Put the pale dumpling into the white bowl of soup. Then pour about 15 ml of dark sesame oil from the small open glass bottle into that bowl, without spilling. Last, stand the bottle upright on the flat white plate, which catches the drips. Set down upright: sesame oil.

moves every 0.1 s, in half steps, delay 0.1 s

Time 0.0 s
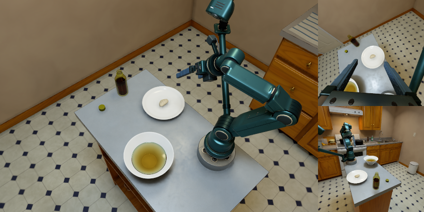C553 R531661405460578548592530527080

hold
R500504502498502500500
R497508506496504502500
R494520513488510501500
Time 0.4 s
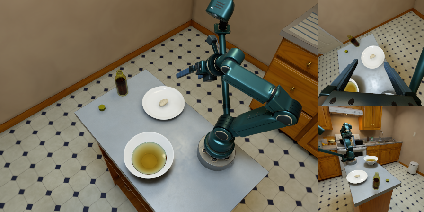C553 R531661405460578548592530526080

R491530523482516502495
R486542531474524501500
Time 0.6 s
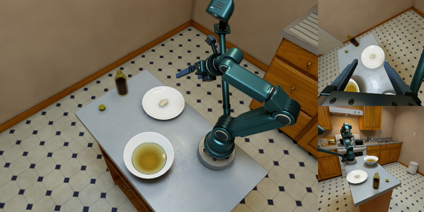C553 R531662406461579547592531524080

R484550536469528502496
R481556540466530502500
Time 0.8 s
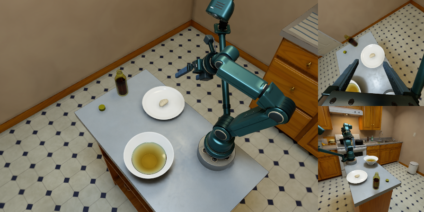C553 R530665408464582544593532517075

R481558540466532502495
R481560540466532502500
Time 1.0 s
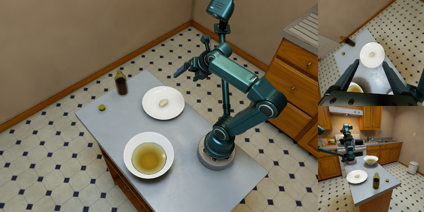C553 R528670411467586539594534505071

R481560538466532502496
R481560538466532502500
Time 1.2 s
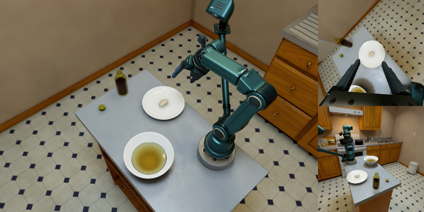C553 R526675415470590533594534493066

R482560536466532502495
R480560536466532502500
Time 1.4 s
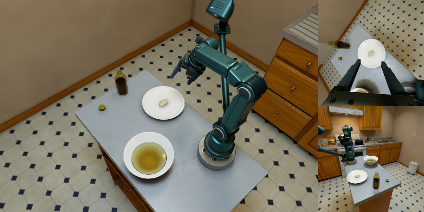C553 R525680418472592526593533482062

R478560534466532502496
R478562532466532502500
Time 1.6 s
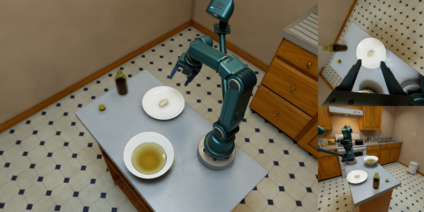C553 R523685421474595519590531470057

R478562530466532502495
R477564525464532502500
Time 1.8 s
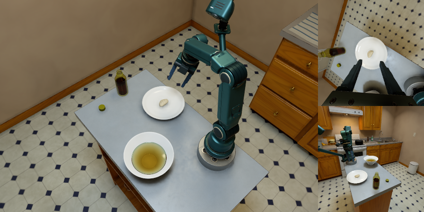C553 R521690423475596512587528459053

R477564523463532504500
R476566519465532504500
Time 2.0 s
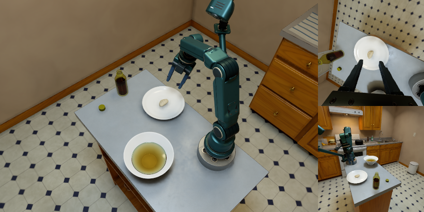C553 R520695426475597504583523449048

R476566515466532502500
R475566507468530502500
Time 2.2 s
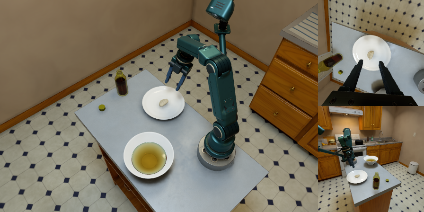C553 R518700427474597496577518439048

R478562501469528502500
R480554496478522501500
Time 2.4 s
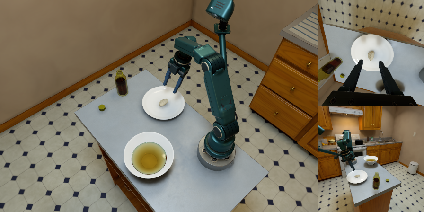C553 R516706428473596489572512431048

R485546494486514500500
R491532495
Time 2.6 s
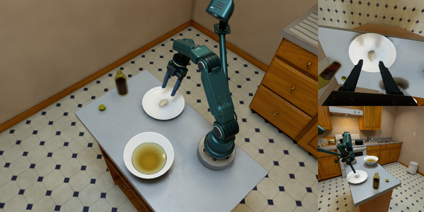C553 R514711428472594483566507425048

hold
hold
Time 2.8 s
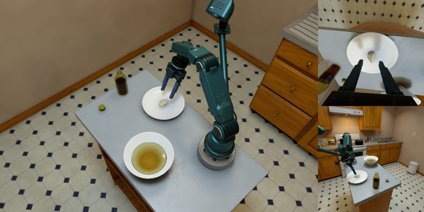C553 R513714428471594481564504423048

hold
hold
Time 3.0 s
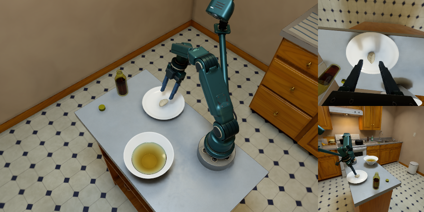C553 R513715427471594481564504423048

R496510498500498500500
R493520495500498500497
R487540490500496500500
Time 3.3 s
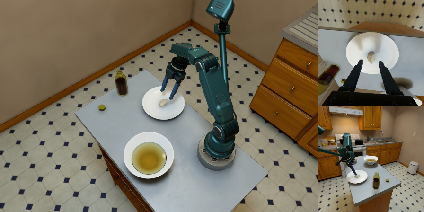C553 R513715427471594481564505423048

R483552490500494500497
R485554488
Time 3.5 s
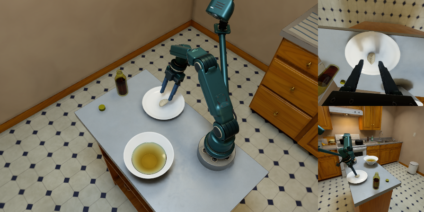C553 R512717427471594481565504424045

R487546490498498500497
R491532493
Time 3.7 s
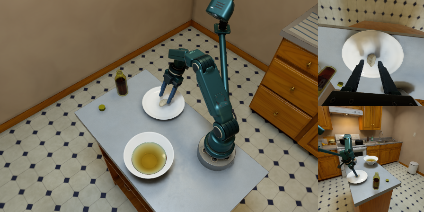C553 R510722426472594480566504425042

R495520495500500500497
hold
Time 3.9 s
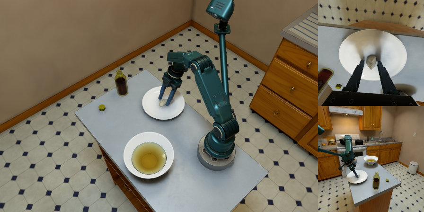C553 R509725425472594480566504425039

R498504500500500500497
R498500500500500500500
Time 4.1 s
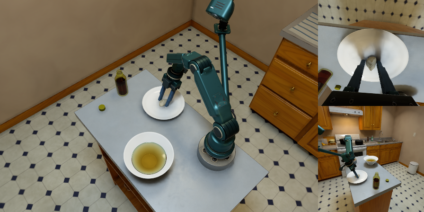C553 R509727425472594480566504425036

R500500500500500500497
hold
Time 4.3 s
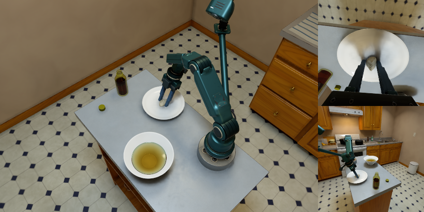C553 R509727425472594480566504425033

R500500500500500500497
hold
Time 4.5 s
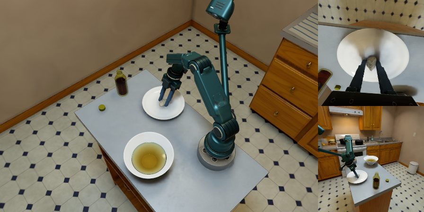C553 R509727425472594480567504425030

hold
hold
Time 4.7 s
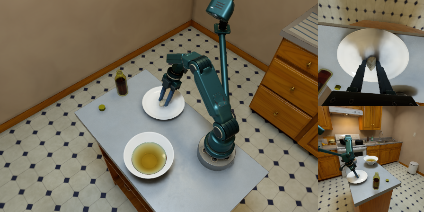C553 R509727425472594480566504425028

R500488500500500500497
R500472500500500500496
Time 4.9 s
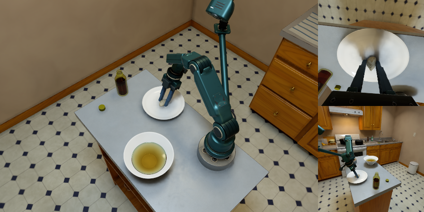C553 R509727425472594480566504425028

R500444500500502498500
R498420496498504498500
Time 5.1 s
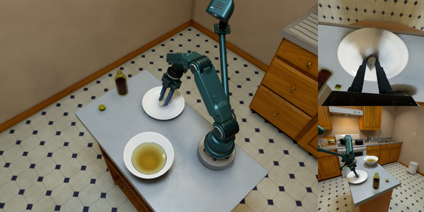C553 R509725425472594480567504425026

R492398481498508498500
R486388464496510498500
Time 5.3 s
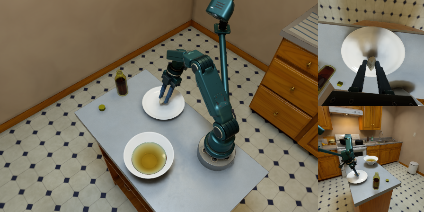C553 R509719425472594480566503425025

R477394439496512498500
R469410420494514497500
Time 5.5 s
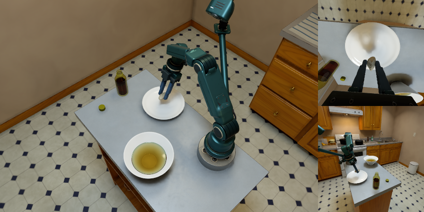C553 R508710422473594480564503423025

R464432399494514497500
R459450388494512497500
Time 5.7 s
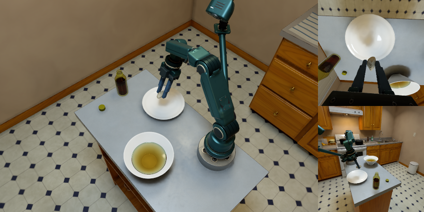C553 R506702417473594481561501421025

R460466378494512497500
R461476374494512497500
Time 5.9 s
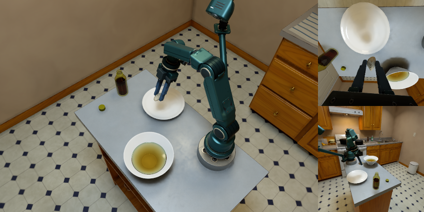C553 R503697408473594481558500418025

R467484369494514497500
R472490368492514497500
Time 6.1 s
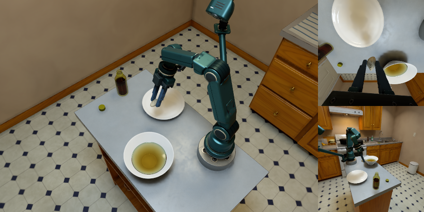C553 R499695398473594481555499416025

R478494366492512497500
R484500365492512497500
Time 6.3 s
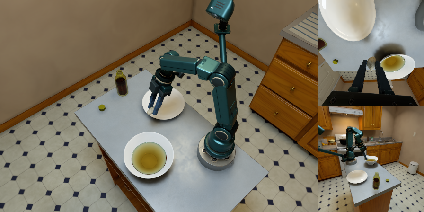C553 R497694387473594481551497414025

R488506366494512497500
R492516368494514497500
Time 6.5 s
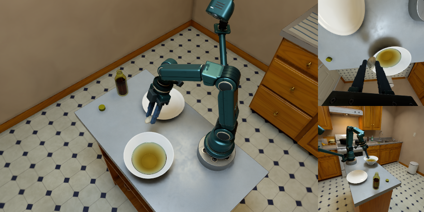C553 R495694376473594480548495413025

R492538378494514497500
R495564393494512497500
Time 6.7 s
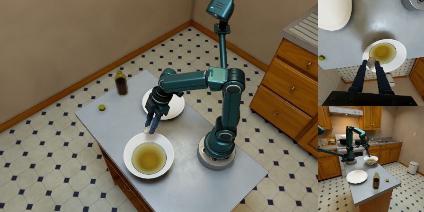C553 R495695366473594480545494411025

R497586423494508499500
R500596454496506500500
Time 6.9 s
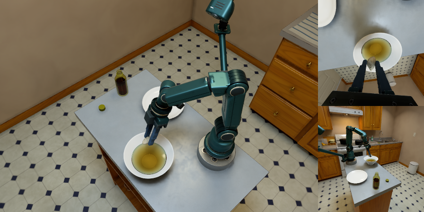C553 R494699356473594480541493409025

R501584478
R501564492
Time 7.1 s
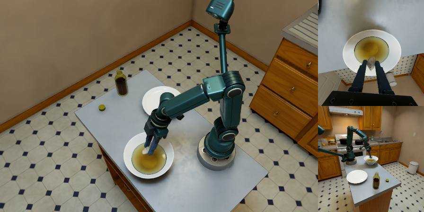C553 R494706351473594479540491409025

R500540498
R500524500
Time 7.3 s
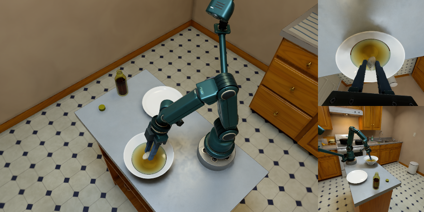C553 R494712350473594479539491408025

hold
hold
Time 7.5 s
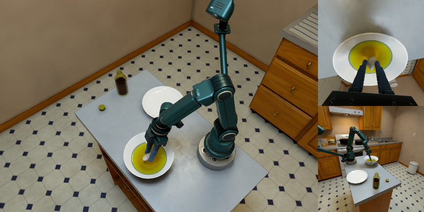C553 R494715350473594479539491408025

R500502500
hold
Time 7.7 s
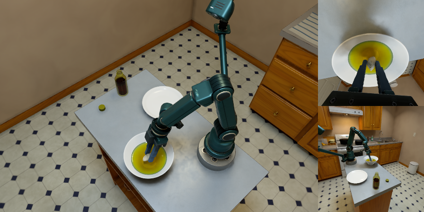C553 R494715350473594479539491408025

hold
hold
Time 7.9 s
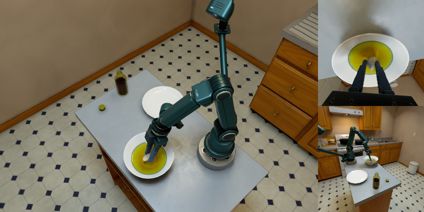C553 R494716350473594479539491408025

R500500500500500500519
hold
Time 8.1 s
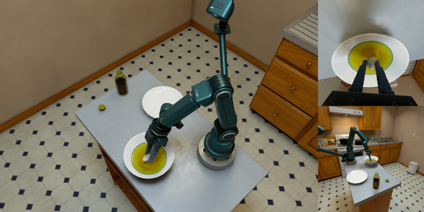C553 R494716350473594479539491408025

hold
hold
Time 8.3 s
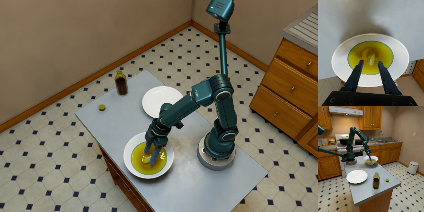C553 R494716350473594479539491408044

hold
hold
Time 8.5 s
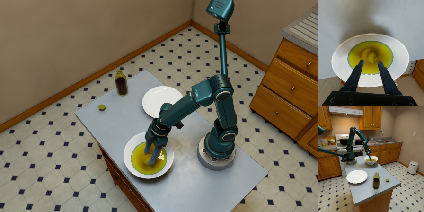C553 R494716350473594479539491408044

R500488500
R500472500
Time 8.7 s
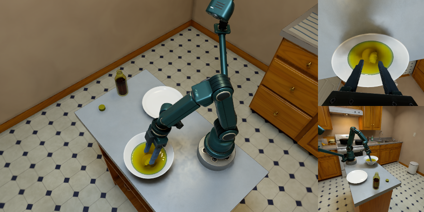C553 R494716350473594479539491408044

R498444504500504502500
R496422514500510504503
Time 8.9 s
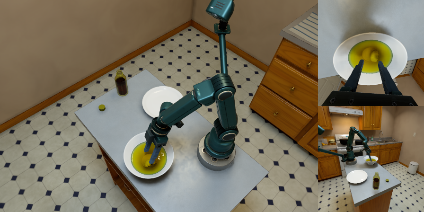C553 R494713350473594479539491408044

R492408537501520506500
R484408567503530508507
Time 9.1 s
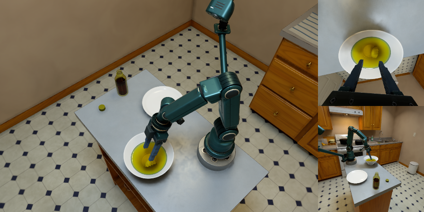C553 R494706351471594480536491407047

R478428596505536511500
R474452620507540513508
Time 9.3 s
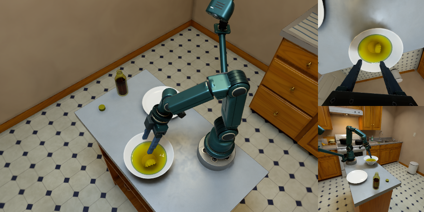C553 R492699357467593483529493404054

R472470632507542513500
R469480637506542515508
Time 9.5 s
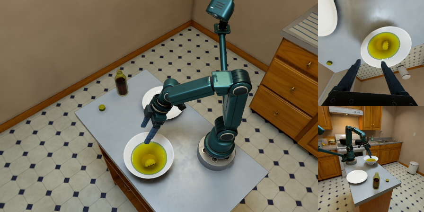C553 R490695367462592488518495402062

R471484640507542513500
R471486640507542513508
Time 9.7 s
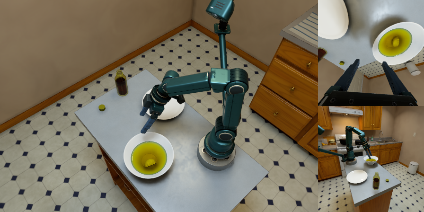C553 R487693378458590494506497400070

R471486640507542513500
R471486642508542515500
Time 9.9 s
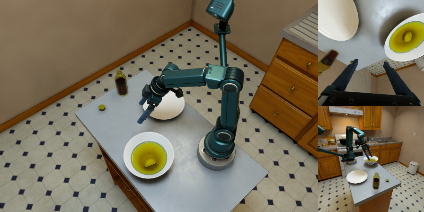C553 R485692389454589500495498400078

R471486642508542515500
R473486642509542513500
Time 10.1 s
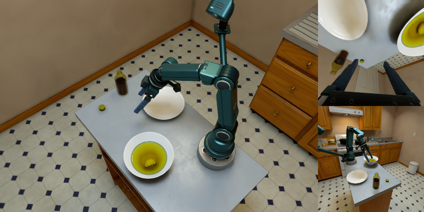C553 R483691400451587507483499401078

R473484642507542513500
R471488640507540513500
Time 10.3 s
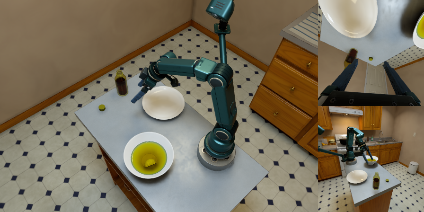C553 R480689411450585515472500404078

R468498629507538513500
R466510613507534513500
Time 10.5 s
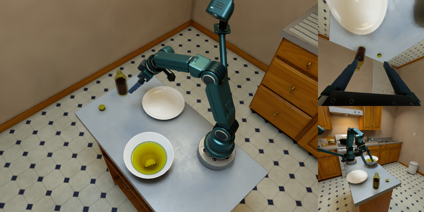C553 R478688423449583521462500408078

R470520581505524509500
R476524549503514506500
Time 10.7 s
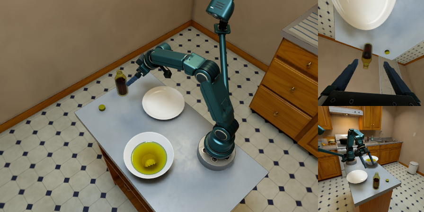C553 R475689432448581527453500412078

R483520524
hold
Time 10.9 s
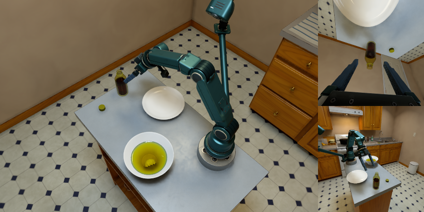C553 R473691435448580530450500413078

hold
hold
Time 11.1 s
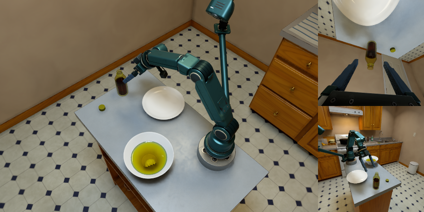C553 R473692436448580530450500414078

hold
R496508502
R489516507
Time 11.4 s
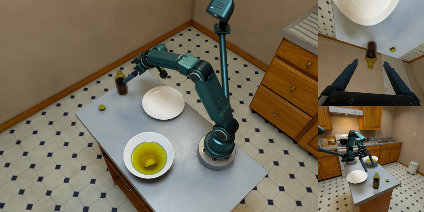C553 R473692436448580530450500414078

R476534513
R465552520
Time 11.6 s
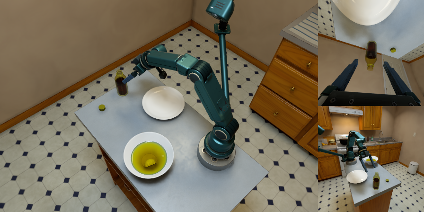C553 R472693437448580530450500414078

R454570527
R446582532500500500496
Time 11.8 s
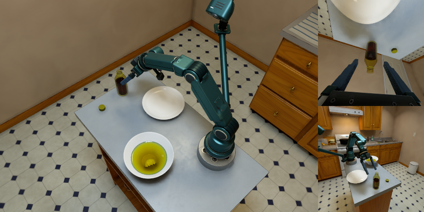C553 R469698438448580530450500414078

R444588534
R446586534500500500493
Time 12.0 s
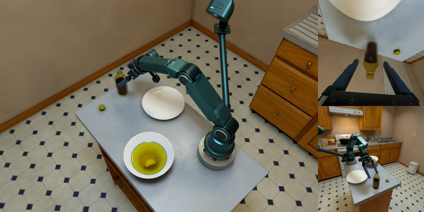C553 R464705441448580530450500414074

R454570527
R465552520
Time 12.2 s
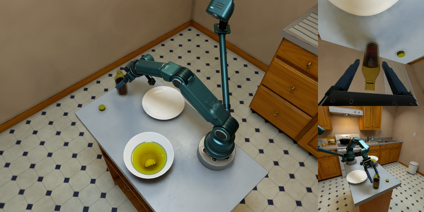C553 R460712444448580530450500414069

R478532512
R487518507
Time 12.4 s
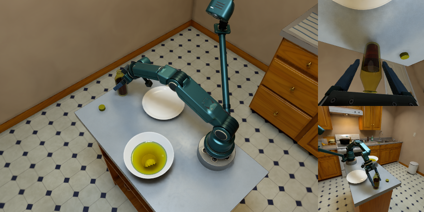C553 R457716445448580530450500414069

R494508503
hold
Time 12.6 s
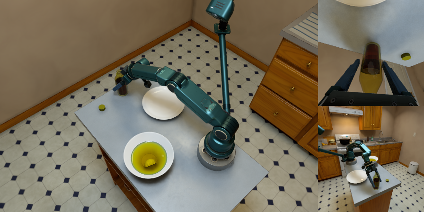C553 R456717446448580530450500414069

hold
R500500502502500500460
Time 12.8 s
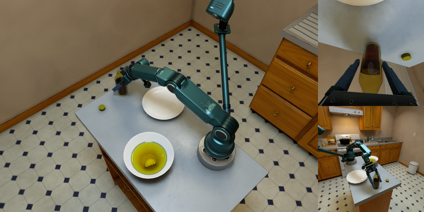C553 R456717446448580530450500414069

R500500500502500500460
R500500500500500500460
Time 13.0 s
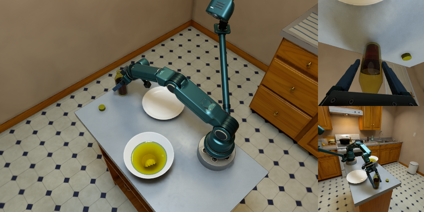C553 R456717446448580530450500414053

R500500500500500500490
R500500500500500500490
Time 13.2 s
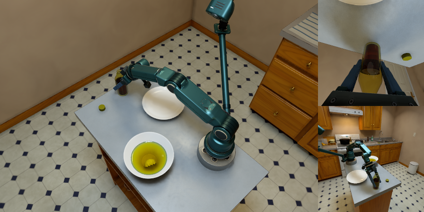C553 R456717446448580530450500414053

R500500500500500500490
hold
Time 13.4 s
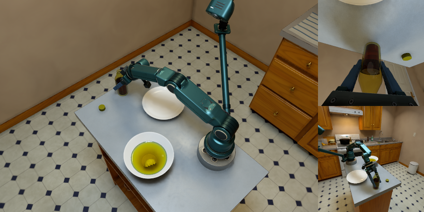C553 R456717446448580530450500414053

hold
hold
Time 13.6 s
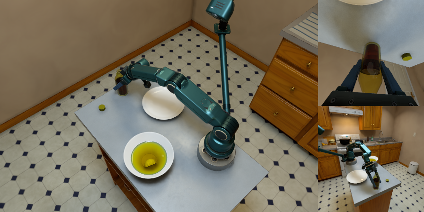C553 R456717446448580530450500414053

hold
hold
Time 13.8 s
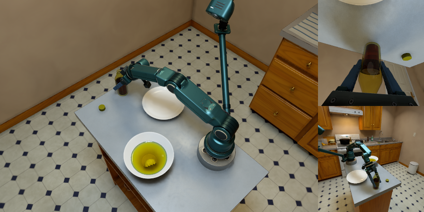C553 R456717446448580530450500414053

R500486500
R500472498
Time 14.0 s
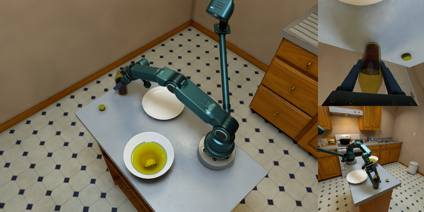C553 R456717446448580530450500414053

R497440490500494500500
R493420475500486500500
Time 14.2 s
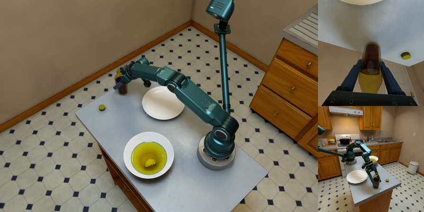C553 R456715446448580530450500414053

R488412448500472500500
R485424422500462500500
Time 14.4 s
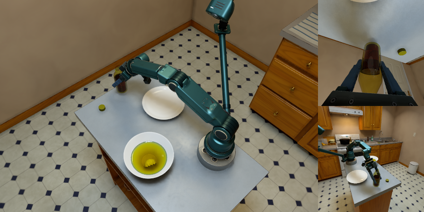C553 R455709443447580528453500412053

R488440396500454502500
R492456378500452502500
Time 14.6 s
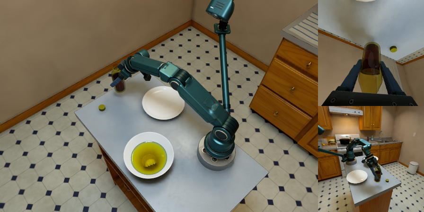C553 R454702437444580522463500407053

R502468363500450500500
R511476358498450500500
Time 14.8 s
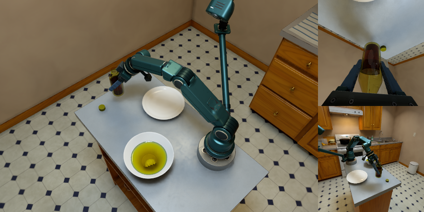C553 R454699427441580515476500403053

R521480356496452498500
R532484355491456495500
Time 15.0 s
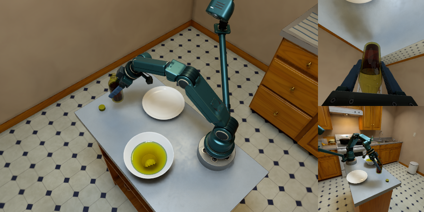C553 R454697415440580506490500400053

R543486358485462488500
R555486362480466483500
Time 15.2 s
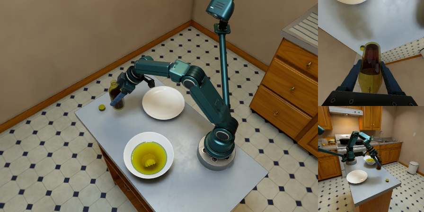C553 R457695404441581497502498400053

R567488365474472479500
R576488368473476475500
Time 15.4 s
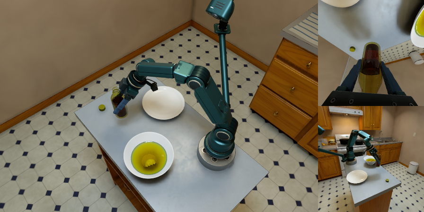C553 R462694393445583488511493401053

R584488373469480470500
R589486376470482468500
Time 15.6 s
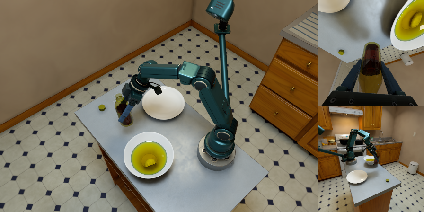C553 R468693382452585478517484403053

R593494380468484466500
R597502383468486464500
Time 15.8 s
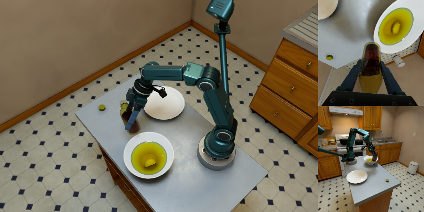C553 R475692372461587469520475405053

R598508387468488462500
R600508389469490460500
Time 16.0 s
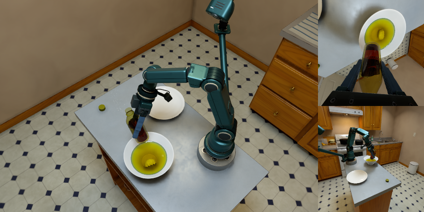C553 R483693362471587460521465409053

R599506397469492460500
R596506403469494458500
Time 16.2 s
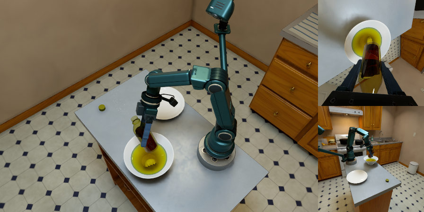C553 R491693354482586452519455413053

R591504412469498458500
R584506419469498458500
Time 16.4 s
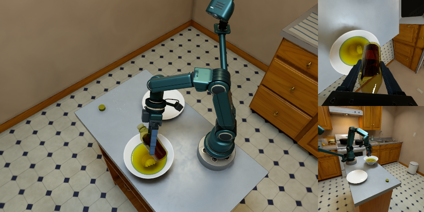C553 R498694346492583444515446417053

R577510429469500458500
R570514436469500458500
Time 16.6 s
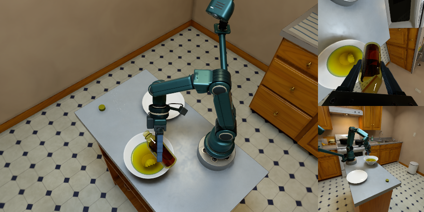C553 R505694339501578438508438422053

R563518447471500460500
R551518458474500465500
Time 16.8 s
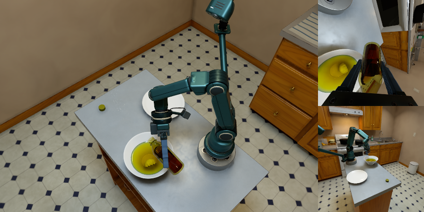C553 R511696334510572431501431428053

R538514470479500473500
R524510481486500480500
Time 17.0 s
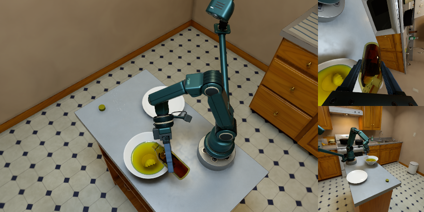C553 R515697331517565426494426433053

R513506491
R506504497497500494500
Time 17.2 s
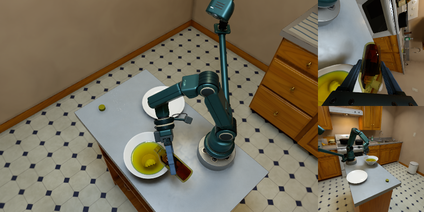C553 R517698329520561424490424436053

hold
hold
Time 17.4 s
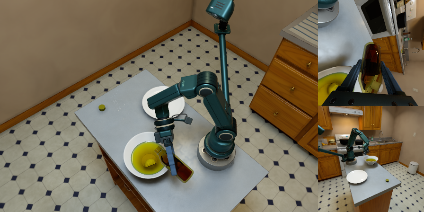C553 R517699329521560423489423437053

hold
R502500500495500495500
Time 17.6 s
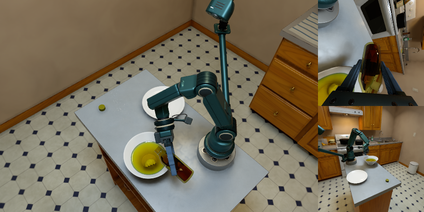C553 R517699329521560423488423437053

R504502498491500489500
R504500497486500482500
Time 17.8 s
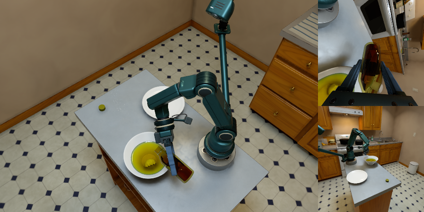C553 R518699329522559422488423438053

R504498497483500478500
R504498497483500476500
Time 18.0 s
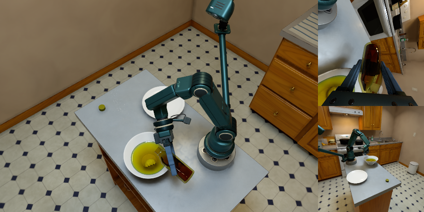C553 R518699329525555420483421441053

R502500498485500478500
R502500498488500482500
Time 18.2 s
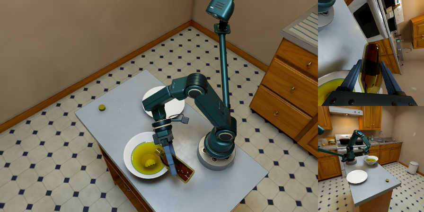C553 R518699328528549417478419445053

R502498498491500489500
R500498500495500493500
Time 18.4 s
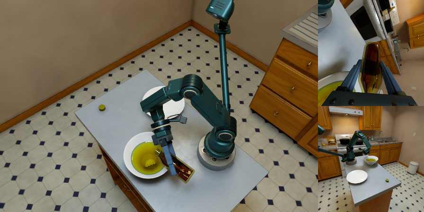C553 R519699328531544416474419448053

R500498500
hold
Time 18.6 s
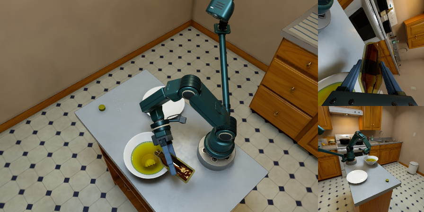C553 R519699328531543415473419449053

hold
hold
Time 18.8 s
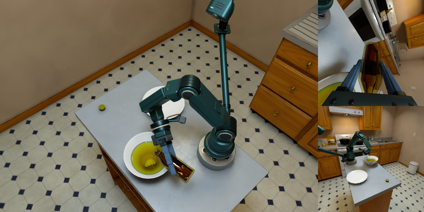C553 R519699328531543415472419449053

hold
hold
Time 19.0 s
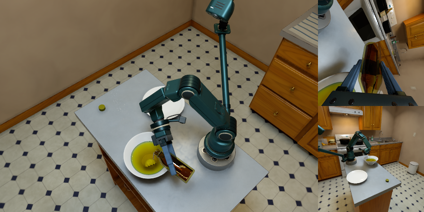C553 R519699328531543415472419449053

hold
hold
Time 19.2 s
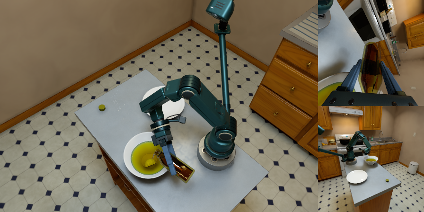C553 R519699328531543415472419449053

hold
hold
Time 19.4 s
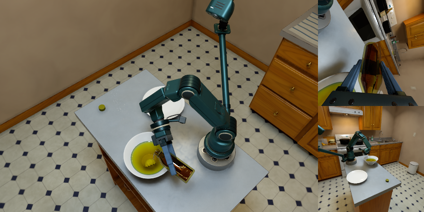C553 R519699328531543415472419449053

hold
hold
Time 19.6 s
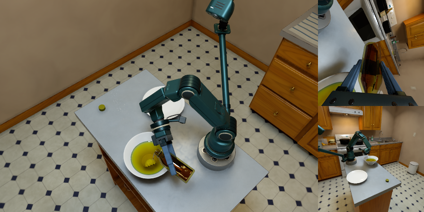C553 R519699328531543415472419449053

hold
hold
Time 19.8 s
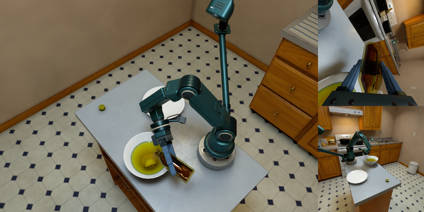C553 R519699328531543415472419449053

hold
hold
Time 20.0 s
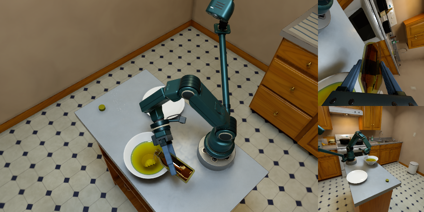C553 R519699328531543415472419449053

R496496503503500504500
R489492509509500511500
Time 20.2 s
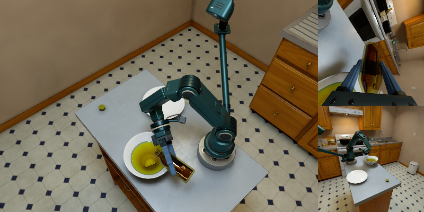C553 R519699328531543415472419449053

R480488518515500522500
R471486525522500531500
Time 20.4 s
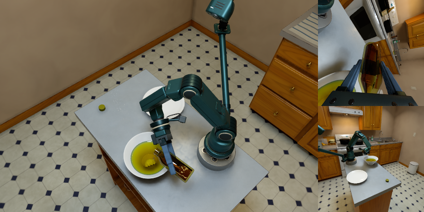C553 R518698329530546416475419447053

R464486532526500535500
R459486537530500538500
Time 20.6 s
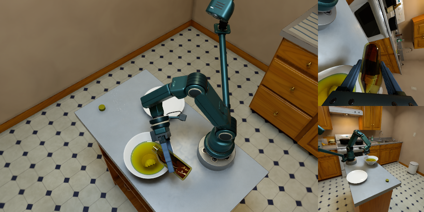C553 R515697331525554420482421442053

R457486543529500540500
R456484547529500540500
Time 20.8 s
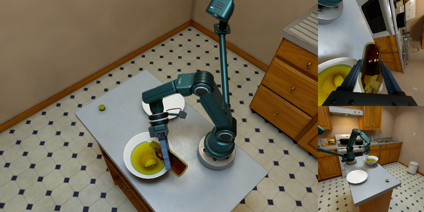C553 R512696334519563425491425435053

R456488551529502540500
R455490555529502540500
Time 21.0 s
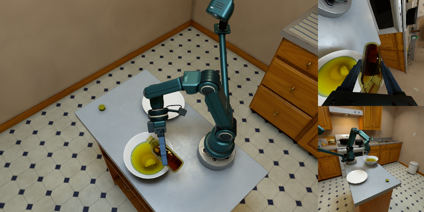C553 R508695338511571430499430429053

R455494559531502540500
R454494565531502540500
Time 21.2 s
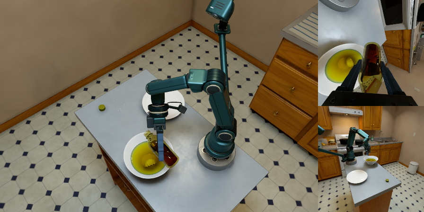C553 R505694342503577436507436423053

R455494569531504540500
R455494573531504540500
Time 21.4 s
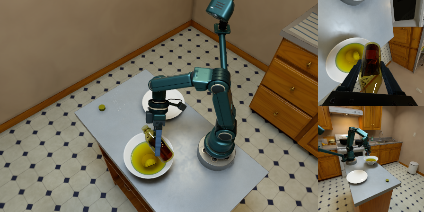C553 R501694348493582443513445418053

R456492577532506538500
R458492582532508538500
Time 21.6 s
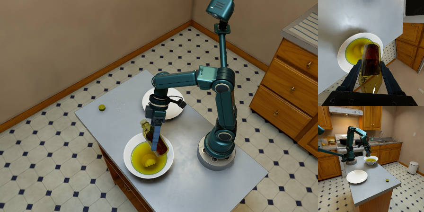C553 R497694354483585451518454413053

R458488584532510538500
R459488588532510538500
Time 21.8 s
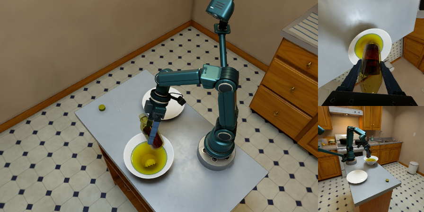C553 R493693360472587459520464409053

R463492592534512536500
R468498599534514534500
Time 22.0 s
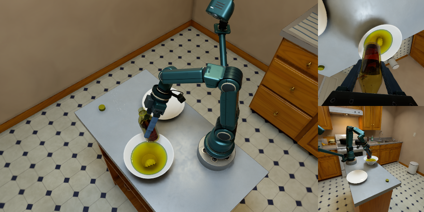C553 R490692367462586468521474406053

R477506608532518532500
R490514620531524528500
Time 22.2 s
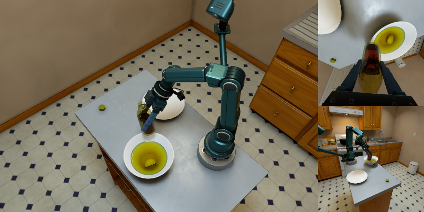C553 R487692375452585477519485403053

R513520628524532521500
R536524633517540512500
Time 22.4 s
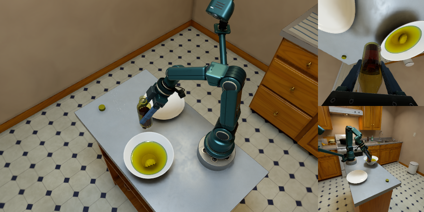C553 R486693385444582488514495401053

R555528633507544505500
R563530630504546500500
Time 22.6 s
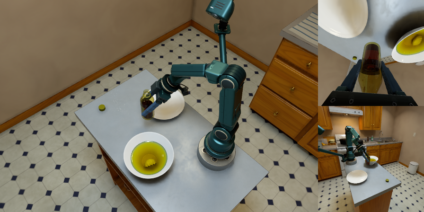C553 R489695396440580498503499400053

R565534629502548498500
R562540622500548498500
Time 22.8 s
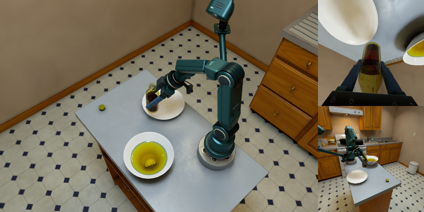C553 R494698407440580506490500400053

R552552603500544498500
R541562577500536500500
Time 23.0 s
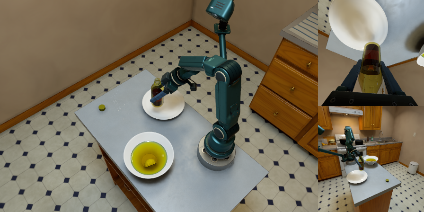C553 R499701417441580514477500403053

R525556545500524500500
R514542522
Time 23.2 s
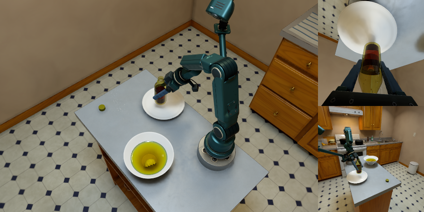C553 R502706423443580520467500405053

hold
R502510500
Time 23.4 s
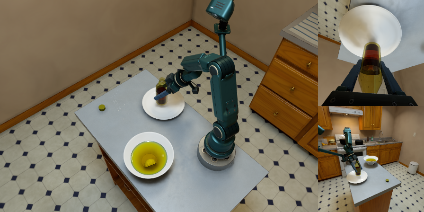C553 R503709425444580522464500407053

hold
hold
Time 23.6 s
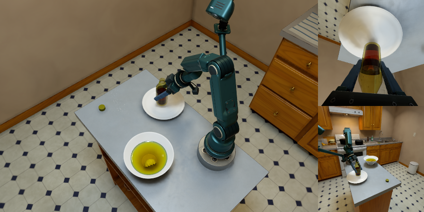C553 R503710425444580522464500407053

hold
R500508500
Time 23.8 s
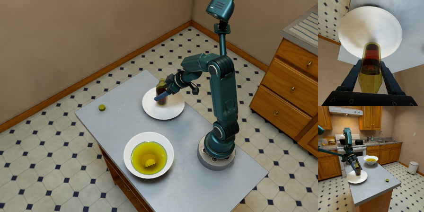C553 R503710425444580522464500407053

R500518500
R500526500
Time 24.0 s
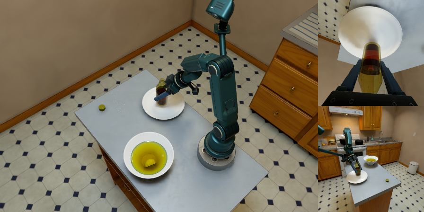C553 R503711425444580522464500407053

R502528500
R500522500
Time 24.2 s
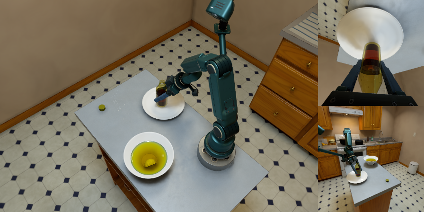C553 R503713425444580522464500407053

R500516500
hold
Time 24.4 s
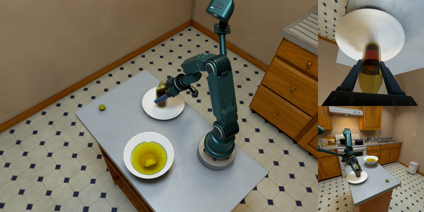C553 R503715425444580522464500407053

hold
hold
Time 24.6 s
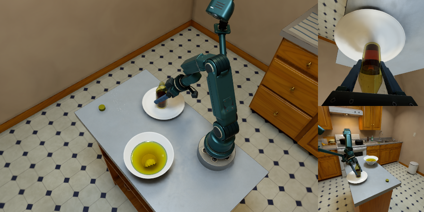C553 R503716425444580522464500407053

hold
R500502500500500500527
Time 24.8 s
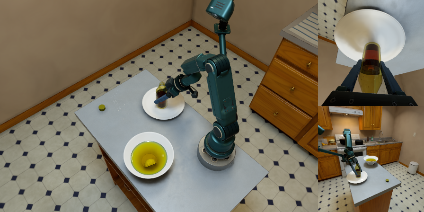C553 R503716425444580522464500407053

hold
hold
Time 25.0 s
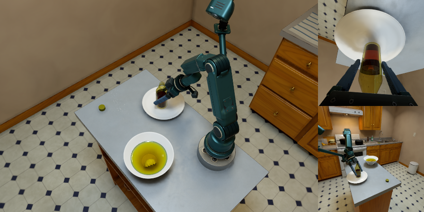C553 R503716425444580522464500407079

hold
R504494498500500498500
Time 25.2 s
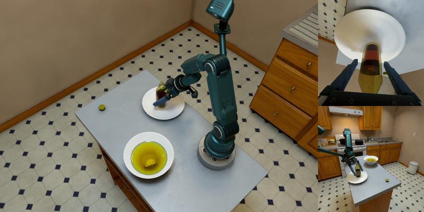C553 R503716425444580522464500407080

R513486495498500496500
R528468487495500491500
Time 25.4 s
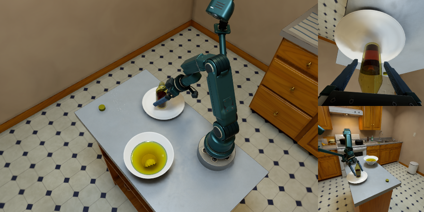C553 R503716425444580522464500407080

R545448479494500485500
R564428473490500479500
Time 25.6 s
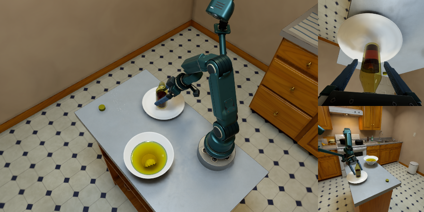C553 R506713423446582520464500407080

R578414469489500473500
R586410468489500471500
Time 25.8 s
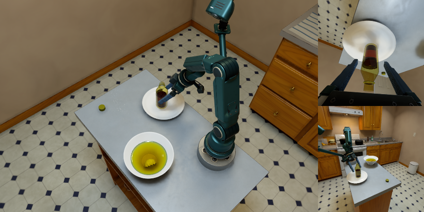C553 R511707421450585518465499406080

R586410470489502471500
R576422475491502475500
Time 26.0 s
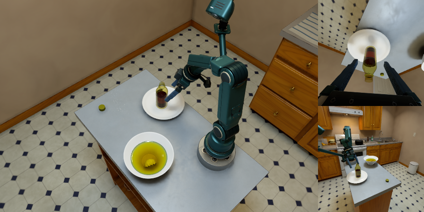C553 R518699418458589516465500406080

R557442481492502479500
R536464486
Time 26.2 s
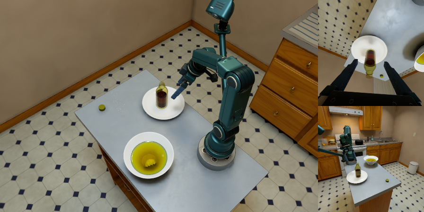C553 R524693417464592514464500407080

hold
hold
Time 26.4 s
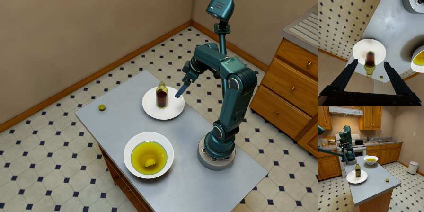C553 R526690415467594513464500407080

R502498498
hold
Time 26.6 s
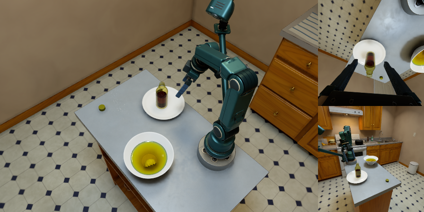C553 R527690415468594513464500407080

hold
hold
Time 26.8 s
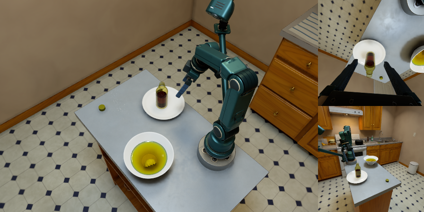C553 R527690415468594512464500407080

hold
hold
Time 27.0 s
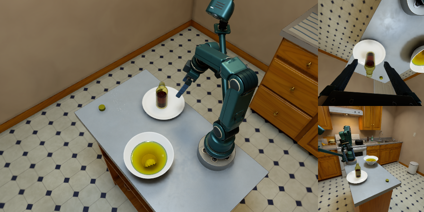C553 R527690415468594512464500407080

hold
hold
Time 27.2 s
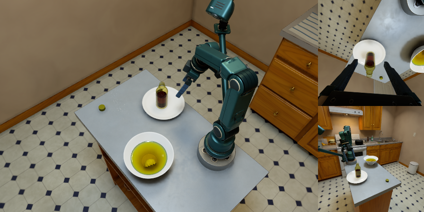C553 R527690415468594512464500407080

hold
hold
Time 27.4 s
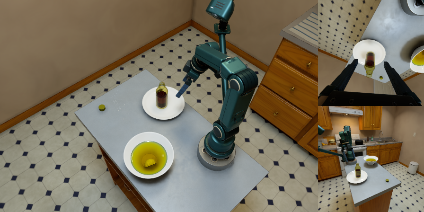C553 R527690415468594512464500407080

hold
hold
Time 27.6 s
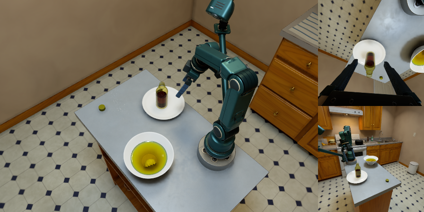C553 R527690415468594512464500407080

hold
hold
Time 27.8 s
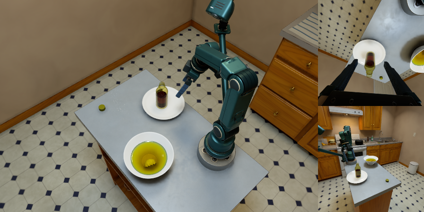C553 R527690415468594512464500407080

hold
hold
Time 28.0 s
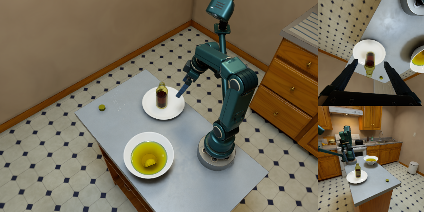C553 R527690415468594512464500407080

done
